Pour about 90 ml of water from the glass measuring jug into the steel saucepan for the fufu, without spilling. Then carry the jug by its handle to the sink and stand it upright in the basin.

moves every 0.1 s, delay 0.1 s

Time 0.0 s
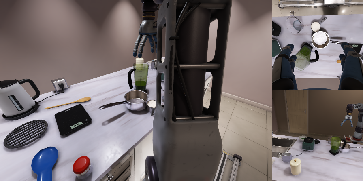C532 R514531403500600500429500430126t518426647i518574647m482574647r482426647e521477309

hold
R501501500500502500500t500504500i500496500m500496500r500504500
R504502499499504500500t500507500i500493500m500493500r500507500
R508505499499508500500t500510500i500490500m500490500r500510500
R513508498498513499500t500510500i500490500m500490500r500510500
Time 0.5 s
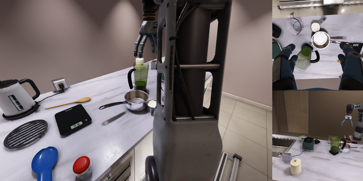C532 R516532403500600499425500434117t518433647i518566647m482566647r482434647e521477309

R518512497497519499500t500509500i500490500m500490500r500510500
R522515497496525499500t500506500i500490500m500490500r500510500
R525516497496528499500t500505500i500489500m500489500r500511500
R527517497495529498500t500505500i500489500m500489500r500511500
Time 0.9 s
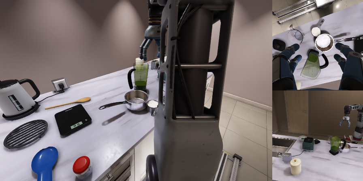C532 R525538402500600494407498464094t518443647i518554647m482554647r482446647e524478311

R528518496495529499500t500507500i500489500m500489500r500511500
R527518496495529499500t500508500i500489500m500489500r500511500
R527517496494529500500t500508500i500489500m500489500r500511500
R527518497493529501500t500508500i500496500m500496500r500504500
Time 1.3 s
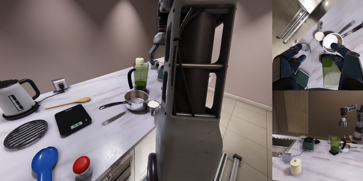C532 R536545400497599486400498507072t518452647i518540647m482540647r482460647e528479315

R528518497493529501500t500508500i500495500m500495500r500505500
R528517496493529502500t500508500
R528517496493529503500t500504500
R528517496493529504500t500505500
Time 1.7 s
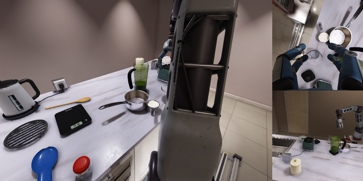C532 R548553398486597479413498548058t518462647i518536647m482536647r482464647e535482320

R527517496494528505500t500503499i500495499m500495499r500505499
R528517496494528506500t500507499i500489498m500489498r500511498
R528517496494528507500t500502500i500498500m500498500r500502500
R528518496495528508500t500499500i500504500m500504500r500496500
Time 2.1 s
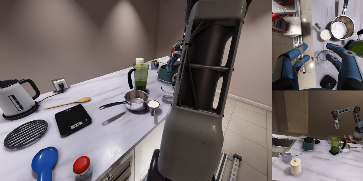C532 R559560397469593479441498580046t518467646i518529646m482529646r482471646e544486323

R528517495496528508500i500506501m500506501r500494501
R528517495497528509500t500499500
R527518494497528509500
R527517494498528510500
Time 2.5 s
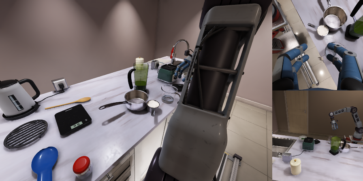C532 R571567395451587491479498598053t518465646i518535647m482535647r482465647e554488322

R527517494500528510500
R527518494501528510500
R525518494502528511500
R525518495502528511500
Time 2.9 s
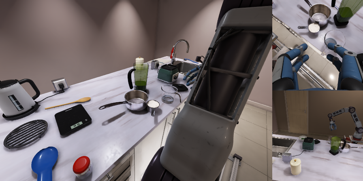C532 R582575394439578515521498598053t518465646i518535647m482535647r482465647e563489318

R521519497503527510500
R516521499503527509500
R507522503503524508500
R497522507503520505500
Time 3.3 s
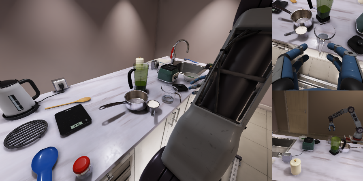C532 R588583394439568542557500582053t518465646i518535647m482535647r482465647e568490314

R492519508502515503500
R494513505502510502500
R497507503501505501500
hold
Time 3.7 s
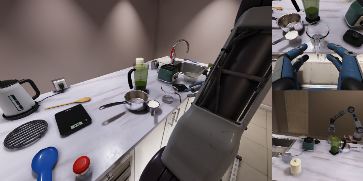C532 R586589397445564553570500572053t518465646i518535647m482535647r482465647e567489313

hold
R499500500i500499500m500499500r500501500
R498502501t500504500i500496500m500496500r500504500
R496505503500501500500t500505500i500495500m500495500r500505500
R494510505500502500500t500505500i500495500m500495500r500505500
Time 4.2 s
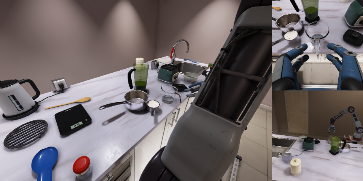C532 R586590397445564553570500572050t518467647i518533647m482533647r482467647e567489314

R491514506500502500500t500505500i500494500m500494500r500506500
R489518508500503500500i500495499m500495499r500505499
R487521510500503500500t500510498i500485496m500485496r500515496
R488520511500502500500t500501500i500498500m500498500r500502500
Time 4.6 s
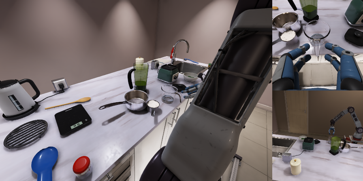C532 R581596400447564555572500569037t518473646i518526646m482526646r482474646e567491317

R490518509500502500500i500502501m500502501r500498501
R492513507i500506502m500506502r500494502
R494510506
R497507504
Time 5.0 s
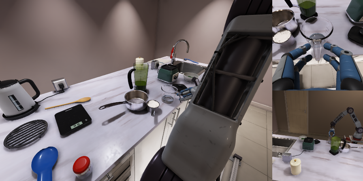C532 R577603404448564556574500568035t518474646i518525647m482525647r482475647e567493321

R498504502
R499501501
hold
hold
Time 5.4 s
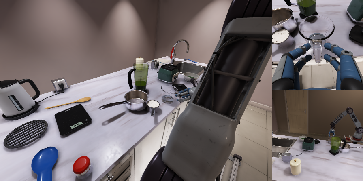C532 R576605405448564556574500567036t518474646i518526647m482526647r482474647e567494322

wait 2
R500500499500499500500t500503500i500496500m500496500r500504500
R500499499500498500500t500505500i500495500m500495500r500505500
Ri500495500m500495500r500505500
Rt500505500i500495500m500495500r500505500
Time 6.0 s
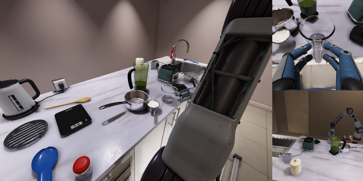C532 R576604405447564555573500569028t518478646i518522647m482522647r482478647e567494322

Rt500505500i500495500m500495500r500505500
Rt500505500i500494500m500495500r500505500
Rt500499500i500499500m500494500r500506500
Rt500499500m500499500r500503500
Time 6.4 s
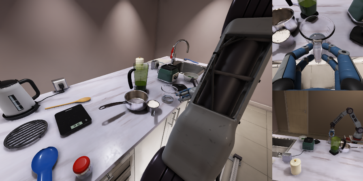C532 R576604405447564555573500569022t518481647i518519648m482518647r482483647e567494322

R500500500t500510496i500485494m500486494r500513494
Rt500520492i500472487m500474487r500526487
Rt500526488i500463480m500465480r500535480
hold
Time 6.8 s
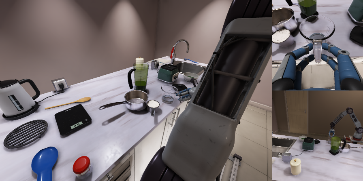C532 R577604405447564556573500569018t518483646i518517646m482516646r482484646e567494322

Ri500465481
hold
hold
R500496500
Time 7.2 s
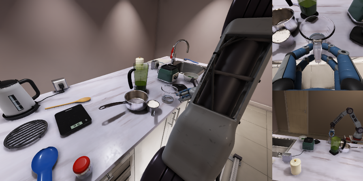C532 R577604405447564556573500569018t518483646i518517646m482516646r482485646e567494322

R500491500
R500483500
R500478500
R500480500
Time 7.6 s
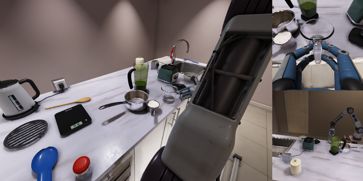C532 R577599404448565555573500569018t518483646i518517647m482516646r482485646e565491320

R500485500i500465480m500467483r500532483
R500491499
hold
R501498500502500502500
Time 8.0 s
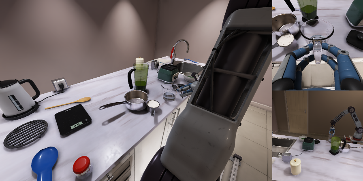C532 R576595404448566555573500569018t518483646i518517647m482516646r482485646e563489318

hold
hold
R499494499
R498489499500499500500
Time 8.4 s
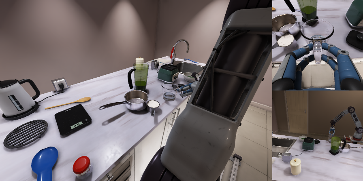C532 R576594404448565555573500569018t518483646i518517647m482516646r482485646e563489318

R495481498499498498500
R491475497497497497500
R483470495494496494500
R475469493492495492500
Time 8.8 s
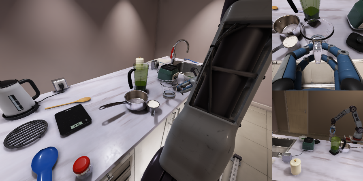C532 R572585403450572548570500572018t518483646i518517647m482516646r482485646e555484313

R468470490491495490500
R466473488490495490500
R465476489490495489500
R464477490490494489500
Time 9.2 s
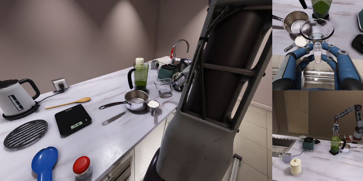C532 R558575398461586533564500577018t518483646i518517647m482516646r482485646e541477304

R464478490491494489500
R465481491491495488500
R465485492491496488500
R466489493490496488500
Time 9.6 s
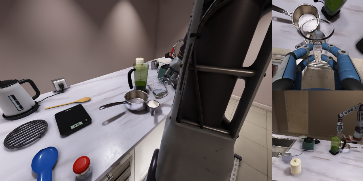C532 R544568394477596518558499581018t518483646i518517647m482516646r482485646e531474298

R468493494491497488500
R471497496492498489500
R476498496493498491500t500524487i500464479
R482498497494498493500
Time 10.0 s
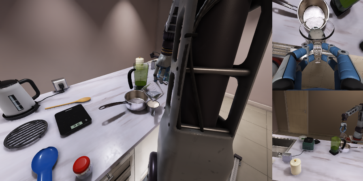C532 R532566391494600505555499584018t518483646i518517647m482516646r482485646e526474298

R488498498496499495500
R493498499498500497500
R497498500499500499500
R499498500
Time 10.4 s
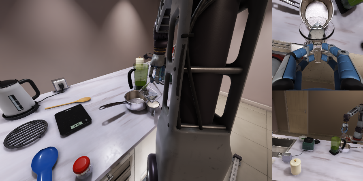C532 R528566390500600500554500584017t518484646i518517647m482516646r482485646e525474300

hold
hold
R500498500500500500500
hold
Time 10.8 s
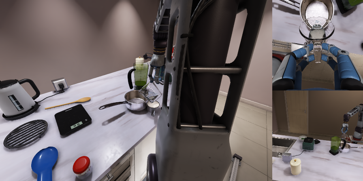C532 R528567390500600500554500584017t518484646i518517647m482516646r482485646e524474300

hold
hold
hold
Rr499531484
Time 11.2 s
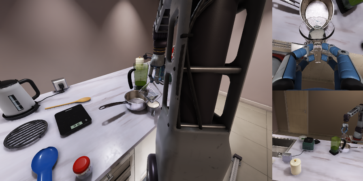C532 R528567390500600500554500584017t518484646i518517647m482516646r482485646e524475300

hold
hold
hold
hold
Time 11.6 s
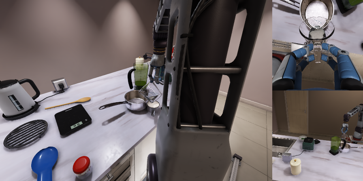C532 R528567390500600500554500584018t518484646i518517647m482516646r482485646e524475300

hold
hold
hold
R500498500500500500500
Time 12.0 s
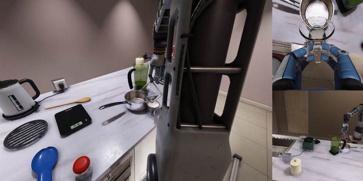C532 R528567390500600500554500584018t518484646i518517647m482516646r482485646e524475300

R499498500
R497498501499500499500
R496497502499500498500
R496498503499499497500
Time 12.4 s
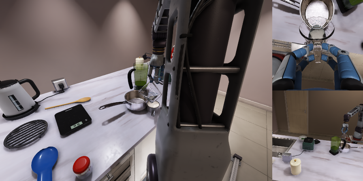C532 R527566390502600499554500584018t518484646i518517647m482516646r482485646e524475301

R495497503499499496500
R494498504498500495500
R494497504498500495500t501524487i499463478m499467483r499531484
R494498503498500496500
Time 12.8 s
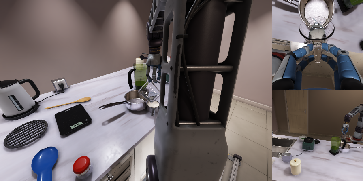C532 R525566392509599496553498585017t518484646i518517647m482516646r482485646e522476304

R494497503498500496500
R494498504498500496500
R494498504498500496500
R494498503498500495500
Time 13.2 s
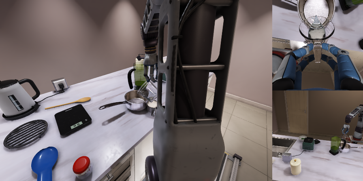C532 R523566393516599493553497585018t519484646i518517647m482516646r482485646e521477307

R495498503497500495500
R495498504497500496500
R495498504497500496500
R494498503497500496500
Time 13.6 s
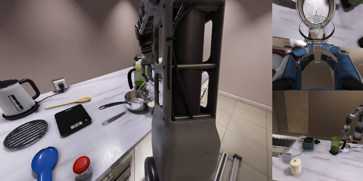C532 R521566395522597489553497585018t519484646i518517647m482516646r482485646e518478311

R494498503497500496500
R495498503497500496500
R494499504497500495500
R494498504497500495500
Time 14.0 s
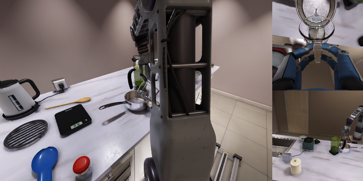C532 R518566396529595485553498585018t519484646i518517647m482516646r482485646e516480316

R495497503498500496500
R496498503498500497500
R496498502498499497500
R497498501
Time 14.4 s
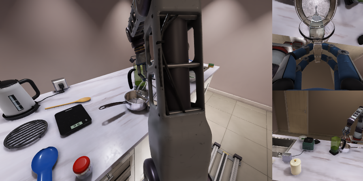C532 R517566397534592482552497585017t519484646i518517647m482516646r482484646e514482319

R499498501499500499500
hold
hold
hold
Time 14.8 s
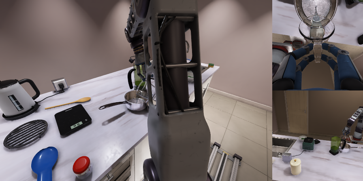C532 R517566397534592481552498585017t519484646i518517647m482516646r482484646e514482320

hold
hold
hold
hold
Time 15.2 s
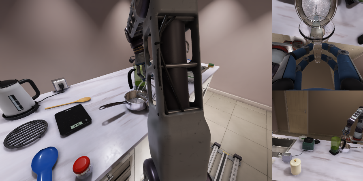C532 R517566397534592481552498585017t519484646i518517646m482516646r482484646e514482320

R499498500500500499500
hold
R498498501499500499500
hold
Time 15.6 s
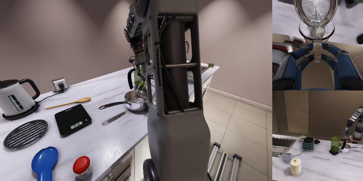C532 R516566398535592481552498585017t519484646i518517647m482516646r482484646e514482320

R499498501499500499500
R499498500
hold
hold
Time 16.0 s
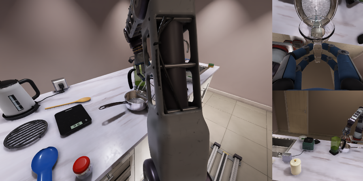C532 R516566398536591480552498585017t519484645i518517646m482516646r482484646e513483321

R501498499501500501500
R503498497502500502500
R507498495503500505500
R510498494505500508500
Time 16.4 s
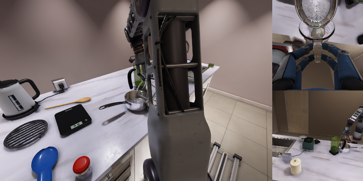C532 R517566397532593483552498585017t519484645i518517646m482516646r482484646e515481318

R514497491507500511500
R515498490509500513500
R516498489510500514500
R516497489510500515500
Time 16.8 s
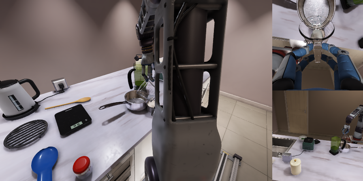C532 R523566393514599495553497585017t519484645i518517647m482516646r482484646e521476306

R516497489510500515500
R516497490510500515500
R514497491509498515500
R513498493508496516500
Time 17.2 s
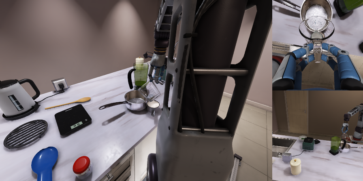C532 R529565389492599508553498585017t519484646i518517647m482516646r482484646e525473295

R511500495507494516500
R510500496506492515500
R507501498504489514500
R505503500503487513500
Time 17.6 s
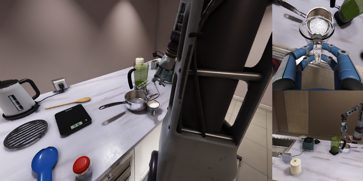C532 R532566388469594513542501591017t519484646i518517647m482515646r482485646e529473294

R503504503503486512500
R503504503502485511500
R502504503501485511500
R501505504500485511500
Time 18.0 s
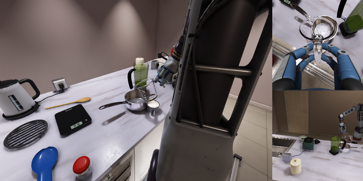C532 R533568389452588507522504598017t519484646i518517647m482515646r482485646e534476303

R501505504500484510500
R501505504500484510500
R501504504501485511500
R501505504501485511500
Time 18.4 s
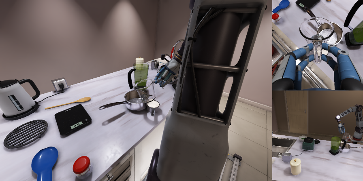C532 R533571390441580494498506600017t519484646i518517647m482515646r482485646e539480314

R501505504500484510500
R501505504500484510500t499524488i500463477r500531485
R501505504500485511500
R501505504500486510500
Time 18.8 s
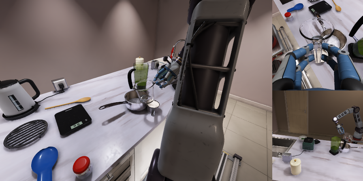C532 R533573392433572480474503597017t518483646i518517647m482515646r482485646e544487325

R500504504500488508500
R500503503500490507500
R500501501500493506500
R500501501499496504500
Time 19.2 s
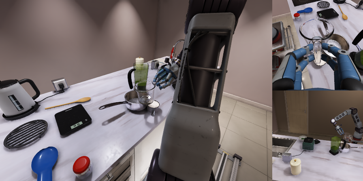C532 R533575392431566470460500592017t518483646i518517646m482515646r482485646e546492332

hold
R500499501499500502500
hold
R501499500499500502500
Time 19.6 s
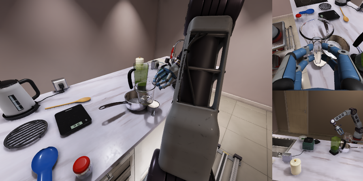C532 R532575393431565468459500591017t518483646i518517646m482515646r482485646e546492333

hold
hold
hold
hold
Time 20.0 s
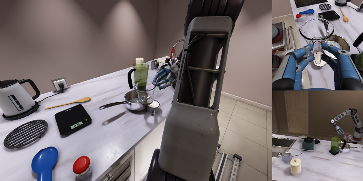C532 R533575393431565468458500591017t518483646i518517646m482515646r482485646e546492333

hold
hold
hold
hold
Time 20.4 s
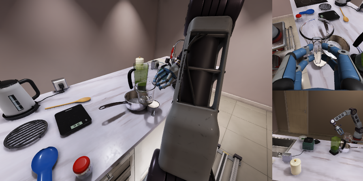C532 R533575393431565468458500591017t518483646i518517646m482515646r482485646e546492333

hold
hold
hold
hold
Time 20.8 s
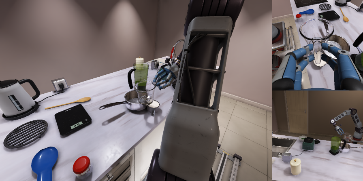C532 R533575393431565468458500591017t518483646i518517646m482515646r482485646e546492333

hold
hold
hold
B500498500
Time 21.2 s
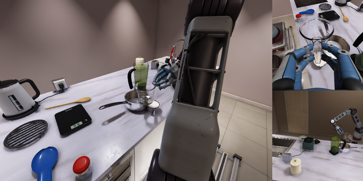C532 R533575393431565468458500591017t518483646i518517646m482515646r482485646e546492333

B500494500
R500499500499500502500 B500489500
B500484500
B500479500
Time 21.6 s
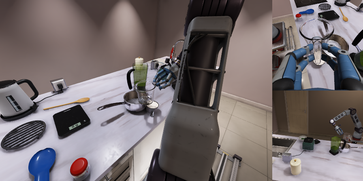C532 R533575393430564468459500591017t518483646i518517646m482515646r482485646e546492333

B500474500
B500470500
B500466500
Rt501525488m499468483r499530486 B500461500
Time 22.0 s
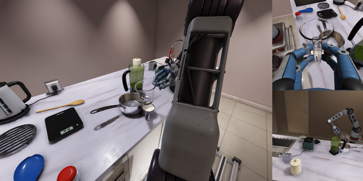C532 R533575393430564468459500591017t518483646i518517646m482515646r482485646e546492333

B500456500
Rt501525487i499463476m499468483r499530486 B500452500
B500449500
B500446499
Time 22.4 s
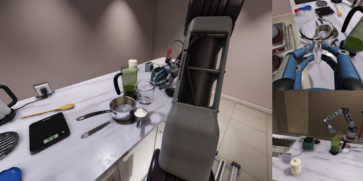C532 R533575393430564468459500591018t518483646i518517646m482515646r482484646e546492333

B500442499
B500439500
B500436500
B500433500
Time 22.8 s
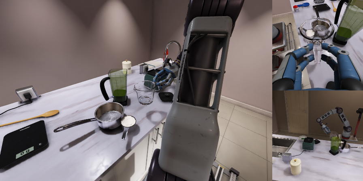C532 R533575393430564468459500591017t518483646i518517646m482515646r482484646e546492333

B500431500
B500429500
B501428500
B501426500
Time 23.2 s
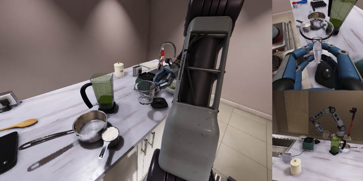C532 R532575393430564468459500591017t518483646i518517646m482515646r482484646e546492333

B500425500
B500424499
B500424499
Ri499463477m499469484r499531486 B500424500
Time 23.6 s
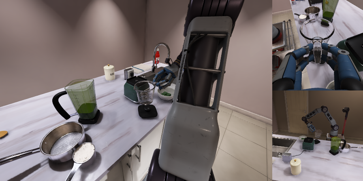C532 R532575393430564468459500591017t518483646i518517646m482515646r482484646e546492333

B500424500
B500424500
B500425500
B501427500
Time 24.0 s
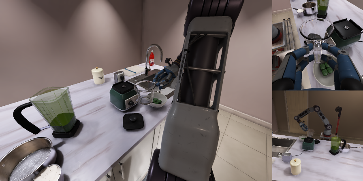C532 R533575393430564468458500591017t518483646i518517646m482515646r482484646e546492333

B501429500
B500430500
B500432500
B500435499
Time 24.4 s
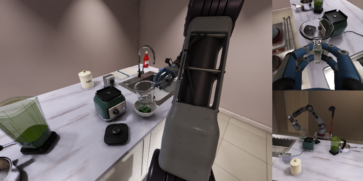C532 R532575393430564468458500591017t518483646i518517646m482515646r482484646e546492333

B500438499
B500441500
B500444500
B501447500
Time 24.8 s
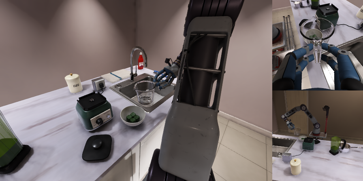C532 R532575393430564468458500591017t518483646i518517646m482515646r482484646e546493333

B501451500
B500455500
B500459500
B500463500
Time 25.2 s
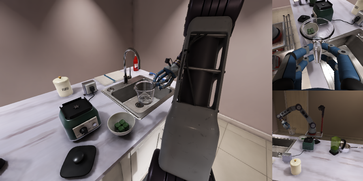C532 R532575393430564468458500591017t518483646i518517646m482515646r482484646e546492333

B500468500
B500473500
B500477500
B500482500
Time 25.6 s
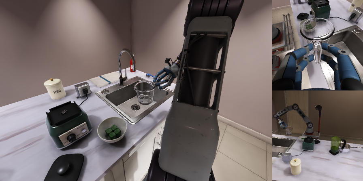C532 R532575393430564468458500591017t518483646i518517646m482515646r482484646e546493333

B500487500
B500492500
hold
hold
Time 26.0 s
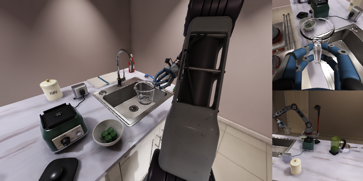C532 R532575393430564468458500591017t518483646i518517646m482515646r482484646e546493333

hold
Rt500526486i499463476m499470485r499531485
hold
hold
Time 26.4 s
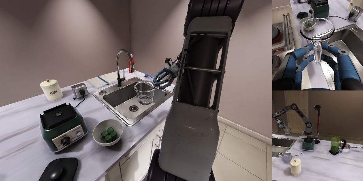C532 R532575393430564468458500591017t518483646i518517646m482515646r482484646e546492333

hold
hold
hold
hold
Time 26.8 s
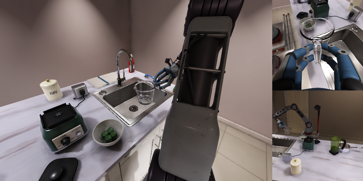C532 R532575393430564468458500591017t518483646i518517646m482515646r482484646e546492333

hold
hold
hold
hold
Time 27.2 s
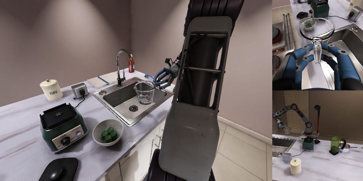C532 R532575393430564468458500591017t518483646i518517646m482515646r482484646e546492333

hold
hold
hold
hold
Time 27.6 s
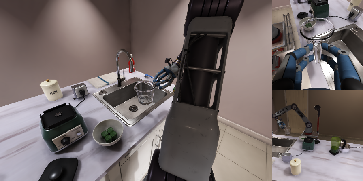C532 R532575393430564468458500591017t518483646i518517646m482515646r482484646e546492333

hold
hold
hold
hold
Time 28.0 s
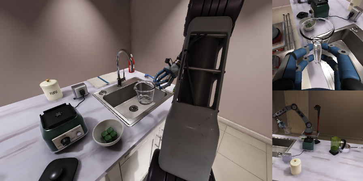C532 R532575393430564468458500591017t518483646i518517646m482515646r482484646e546492333

hold
hold
hold
hold
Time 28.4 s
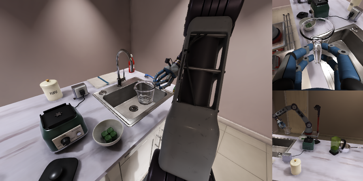C532 R532575393430564468458500591017t518483646i518517646m482515646r482484646e546492333

hold
hold
hold
hold
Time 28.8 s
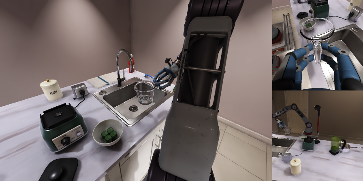C532 R532575393430564468458500591017t518483646i518517646m482515646r482484646e546492333

hold
hold
hold
hold
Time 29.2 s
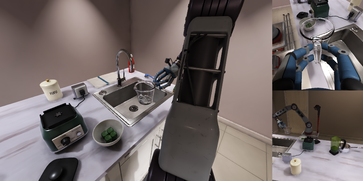C532 R532575393430564468458500591017t518483646i518517646m482515646r482484646e546492333

Ri499463476m499470485r499531485
Ri499463476m499470486r499531485
hold
hold
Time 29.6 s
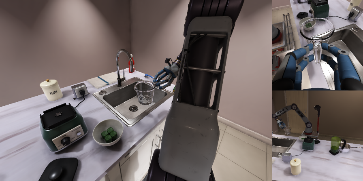C532 R532575393430564468458500591017t518483646i518517646m482515646r482484646e546492333

hold
hold
hold
Ri499463476m499470485r499531485
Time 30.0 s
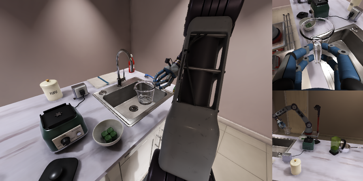C532 R532575393430564468458500591017t518483646i518517646m482515646r482484646e546492333

R499500502
R497502504
R492506509499500502500i499463476m499470485r499531485
R486510515i499463476m499470485r499531485
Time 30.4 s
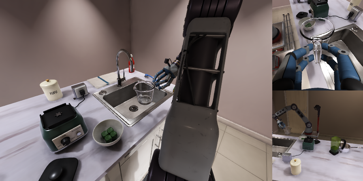C532 R531576395430564468458500591017t518483646i518517646m482515646r482484646e546494335

R480515523499500503500i499463476m499470485r499530485
R475520529i499463476m499470485r499531485
R471523533499500503500i499463476m499470485r499530485
R468524534499500504500i499463476m499470485r499530485
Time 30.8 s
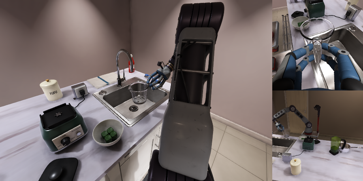C532 R520585406429562467458500591017t518483646i518517646m482515646r482484646e543502345

R469526535499501504500i499463476m499470485r499530485
R470528534499501504500i499463477m499470486r499530486
R473532530i499463477m499470486r499530486
R479540524i499463476m499470485r499530485
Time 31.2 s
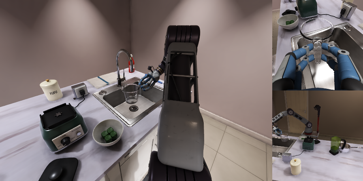C532 R507597420427560466458500591017t518483646i518517646m482515646r482484646e539515358

R487546515500501503500i499463476m499470485r499530485
R494551507i499463476m499470485r499530485
R499552502i499463477m499470486r499530486
R500553501499500501500i499463477m499470486r499530486
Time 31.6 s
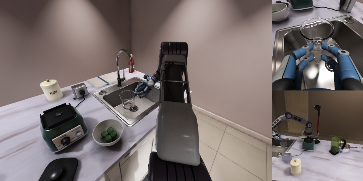C532 R503619424426559467459499591017t518483646i518517646m482515646r482484646e538529367

R501551500i499463477m499470486r499530486
R501548500i499463476m499470485r499530485
R501537500i499463476m499470485r499530485
R500525500i499463476m499470485r499530485
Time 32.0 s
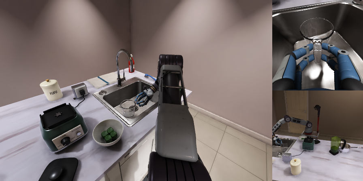C532 R503640424426559466458500591017t518483646i518517646m482515646r482485646e539542373

R500514499i499463476m499470486r499530486
R501508500i499463476m499470486r499530486
R501503500i499463476m499470486r499530486
Ri499463477m499470486r499530486
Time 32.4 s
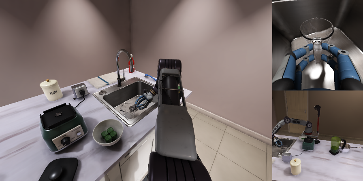C532 R503644424426559467458500591017t518483646i518517646m482515646r482485646e539545374

Ri499463476m499470486r499530486
Ri499463476m499470486r499530486
Rt501527485i499463476m499470486r499530486
Ri499463476m498470486r498530486
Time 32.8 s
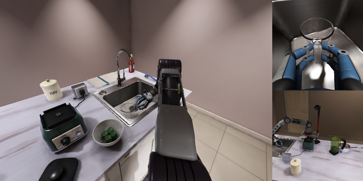C532 R503644424426559467459500591017t518483646i518517646m482515646r482485646e539545374

Ri499463476m498470486r498530486
R500500500i499462476m498470486r498530486
R500501500i499462476m499470486r499530486
R500502500i499462476m499470486r499530486
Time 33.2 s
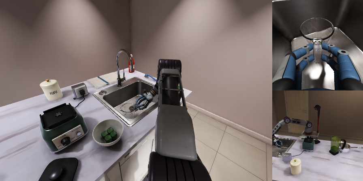C532 R503645424426559467458500591017t519483646i518517646m482515646r482485646e539546374

R500502500i499462476m499470486r499530486
R500502500i499462476m499470486r499530486
R501502500i499462476m499470486r499530486
R501502500i499462476m499470486r499530486
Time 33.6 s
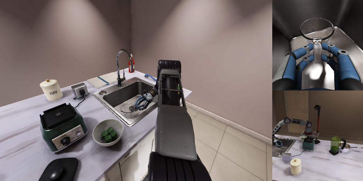C532 R503646424426559467458500591017t519483646i518517646m482515646r482485646e539547374

R501502500i499462476m499470486r499530486
R500502500i499462476m499470486r499530486
R500502500i499462476m499470486r499530486
R500499500i499462476m499470486r499530486
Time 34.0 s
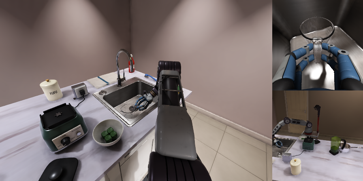C532 R503647424426559467458499591017t519483646i518517646m482515646r482484646e539548375

Ri499462476m499470485r499530485
Ri499462476m499470485r499530485
Ri499462476m499470486r499530486
Ri499462476m499470486r499530486
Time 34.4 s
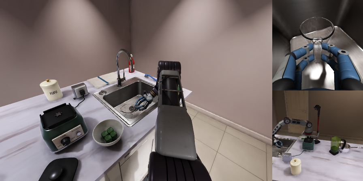C532 R503647424426559467458499591017t519483646i518517646m482515646r482484646e539548374

Ri499462476m499470486r499530486
R500500500500500500500t500523488i499467480m499474488r499526488
Rt500510496i500485494m500489496r500512496
R500501500500500500500t500499500i500500501m500500501r500501500
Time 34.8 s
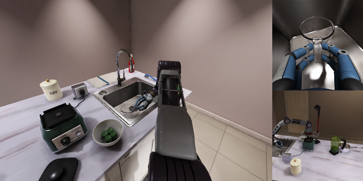C532 R503647424427559467458499591018t519483646i518517646m482516646r482484647e539547374

Ri500501500m500501500r500499500
hold
Rt500500499i500500499m500500499r500500499
Rt500498500i500501500m500501500r500498500
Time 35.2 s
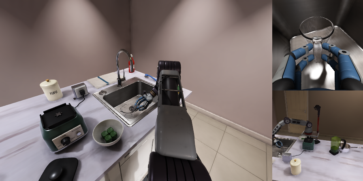C532 R503647424427559467458499591022t519481646i518519647m482518647r482482647e539548374

Rt500494500i500506500m500507500r500493500
Rt500490501i500509500m500512500r500489500
R502498500t500488501i500511500m500513500r500488500
R504496501t500488501i500511500m500512500r500488500
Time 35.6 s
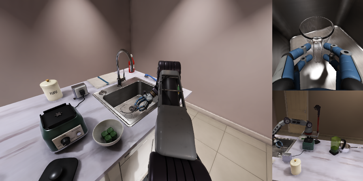C532 R503647424427559467458499591040t519471647i518527647m482528647r482473647e539548374

R507492503t500489500i500511500m500511500r500489500
R510488505i500508500r500492500
R513478506t500497500r500495500
R514468506
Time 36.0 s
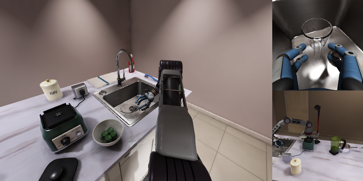C532 R507642426426559467458499591061t519461647i518538647m482538647r482462647e541546373

R512458504
R508451503i500501500
R506448502
R505449502
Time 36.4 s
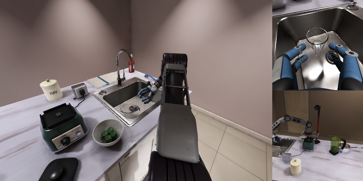C532 R511622428427559467459499591061t519461647i518539647m482539647r482462647e543535369

R504455502
R503464501
R502475501
R502484501
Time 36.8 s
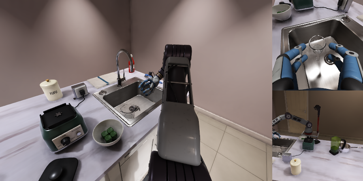C532 R513606428427559467459499591062t519461647i518539647m482539647r482462647e542527365

R501493500
hold
hold
hold
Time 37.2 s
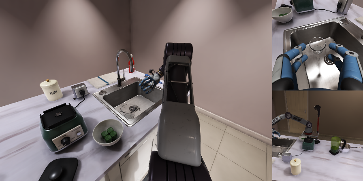C532 R513604428427559467459499591062t519461647i518539647m482539647r482462647e543527365

hold
hold
hold
hold
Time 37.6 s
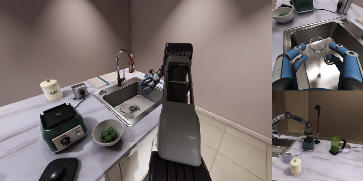C532 R513604428426559467459499591062t519461647i518539647m482539647r482462647e543527365

hold
hold
hold
hold
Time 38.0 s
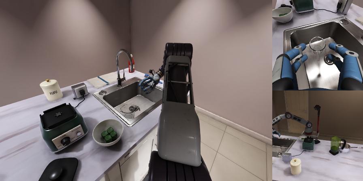C532 R513604428426559467459499591062t519461647i518539647m482539647r482462647e543527365

hold
hold
hold
hold
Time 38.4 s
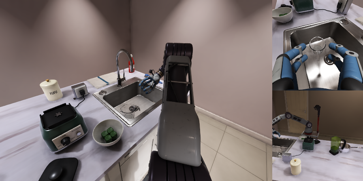C532 R513604428426559467459499591062t519461647i518539647m482539647r482462647e543527365

done
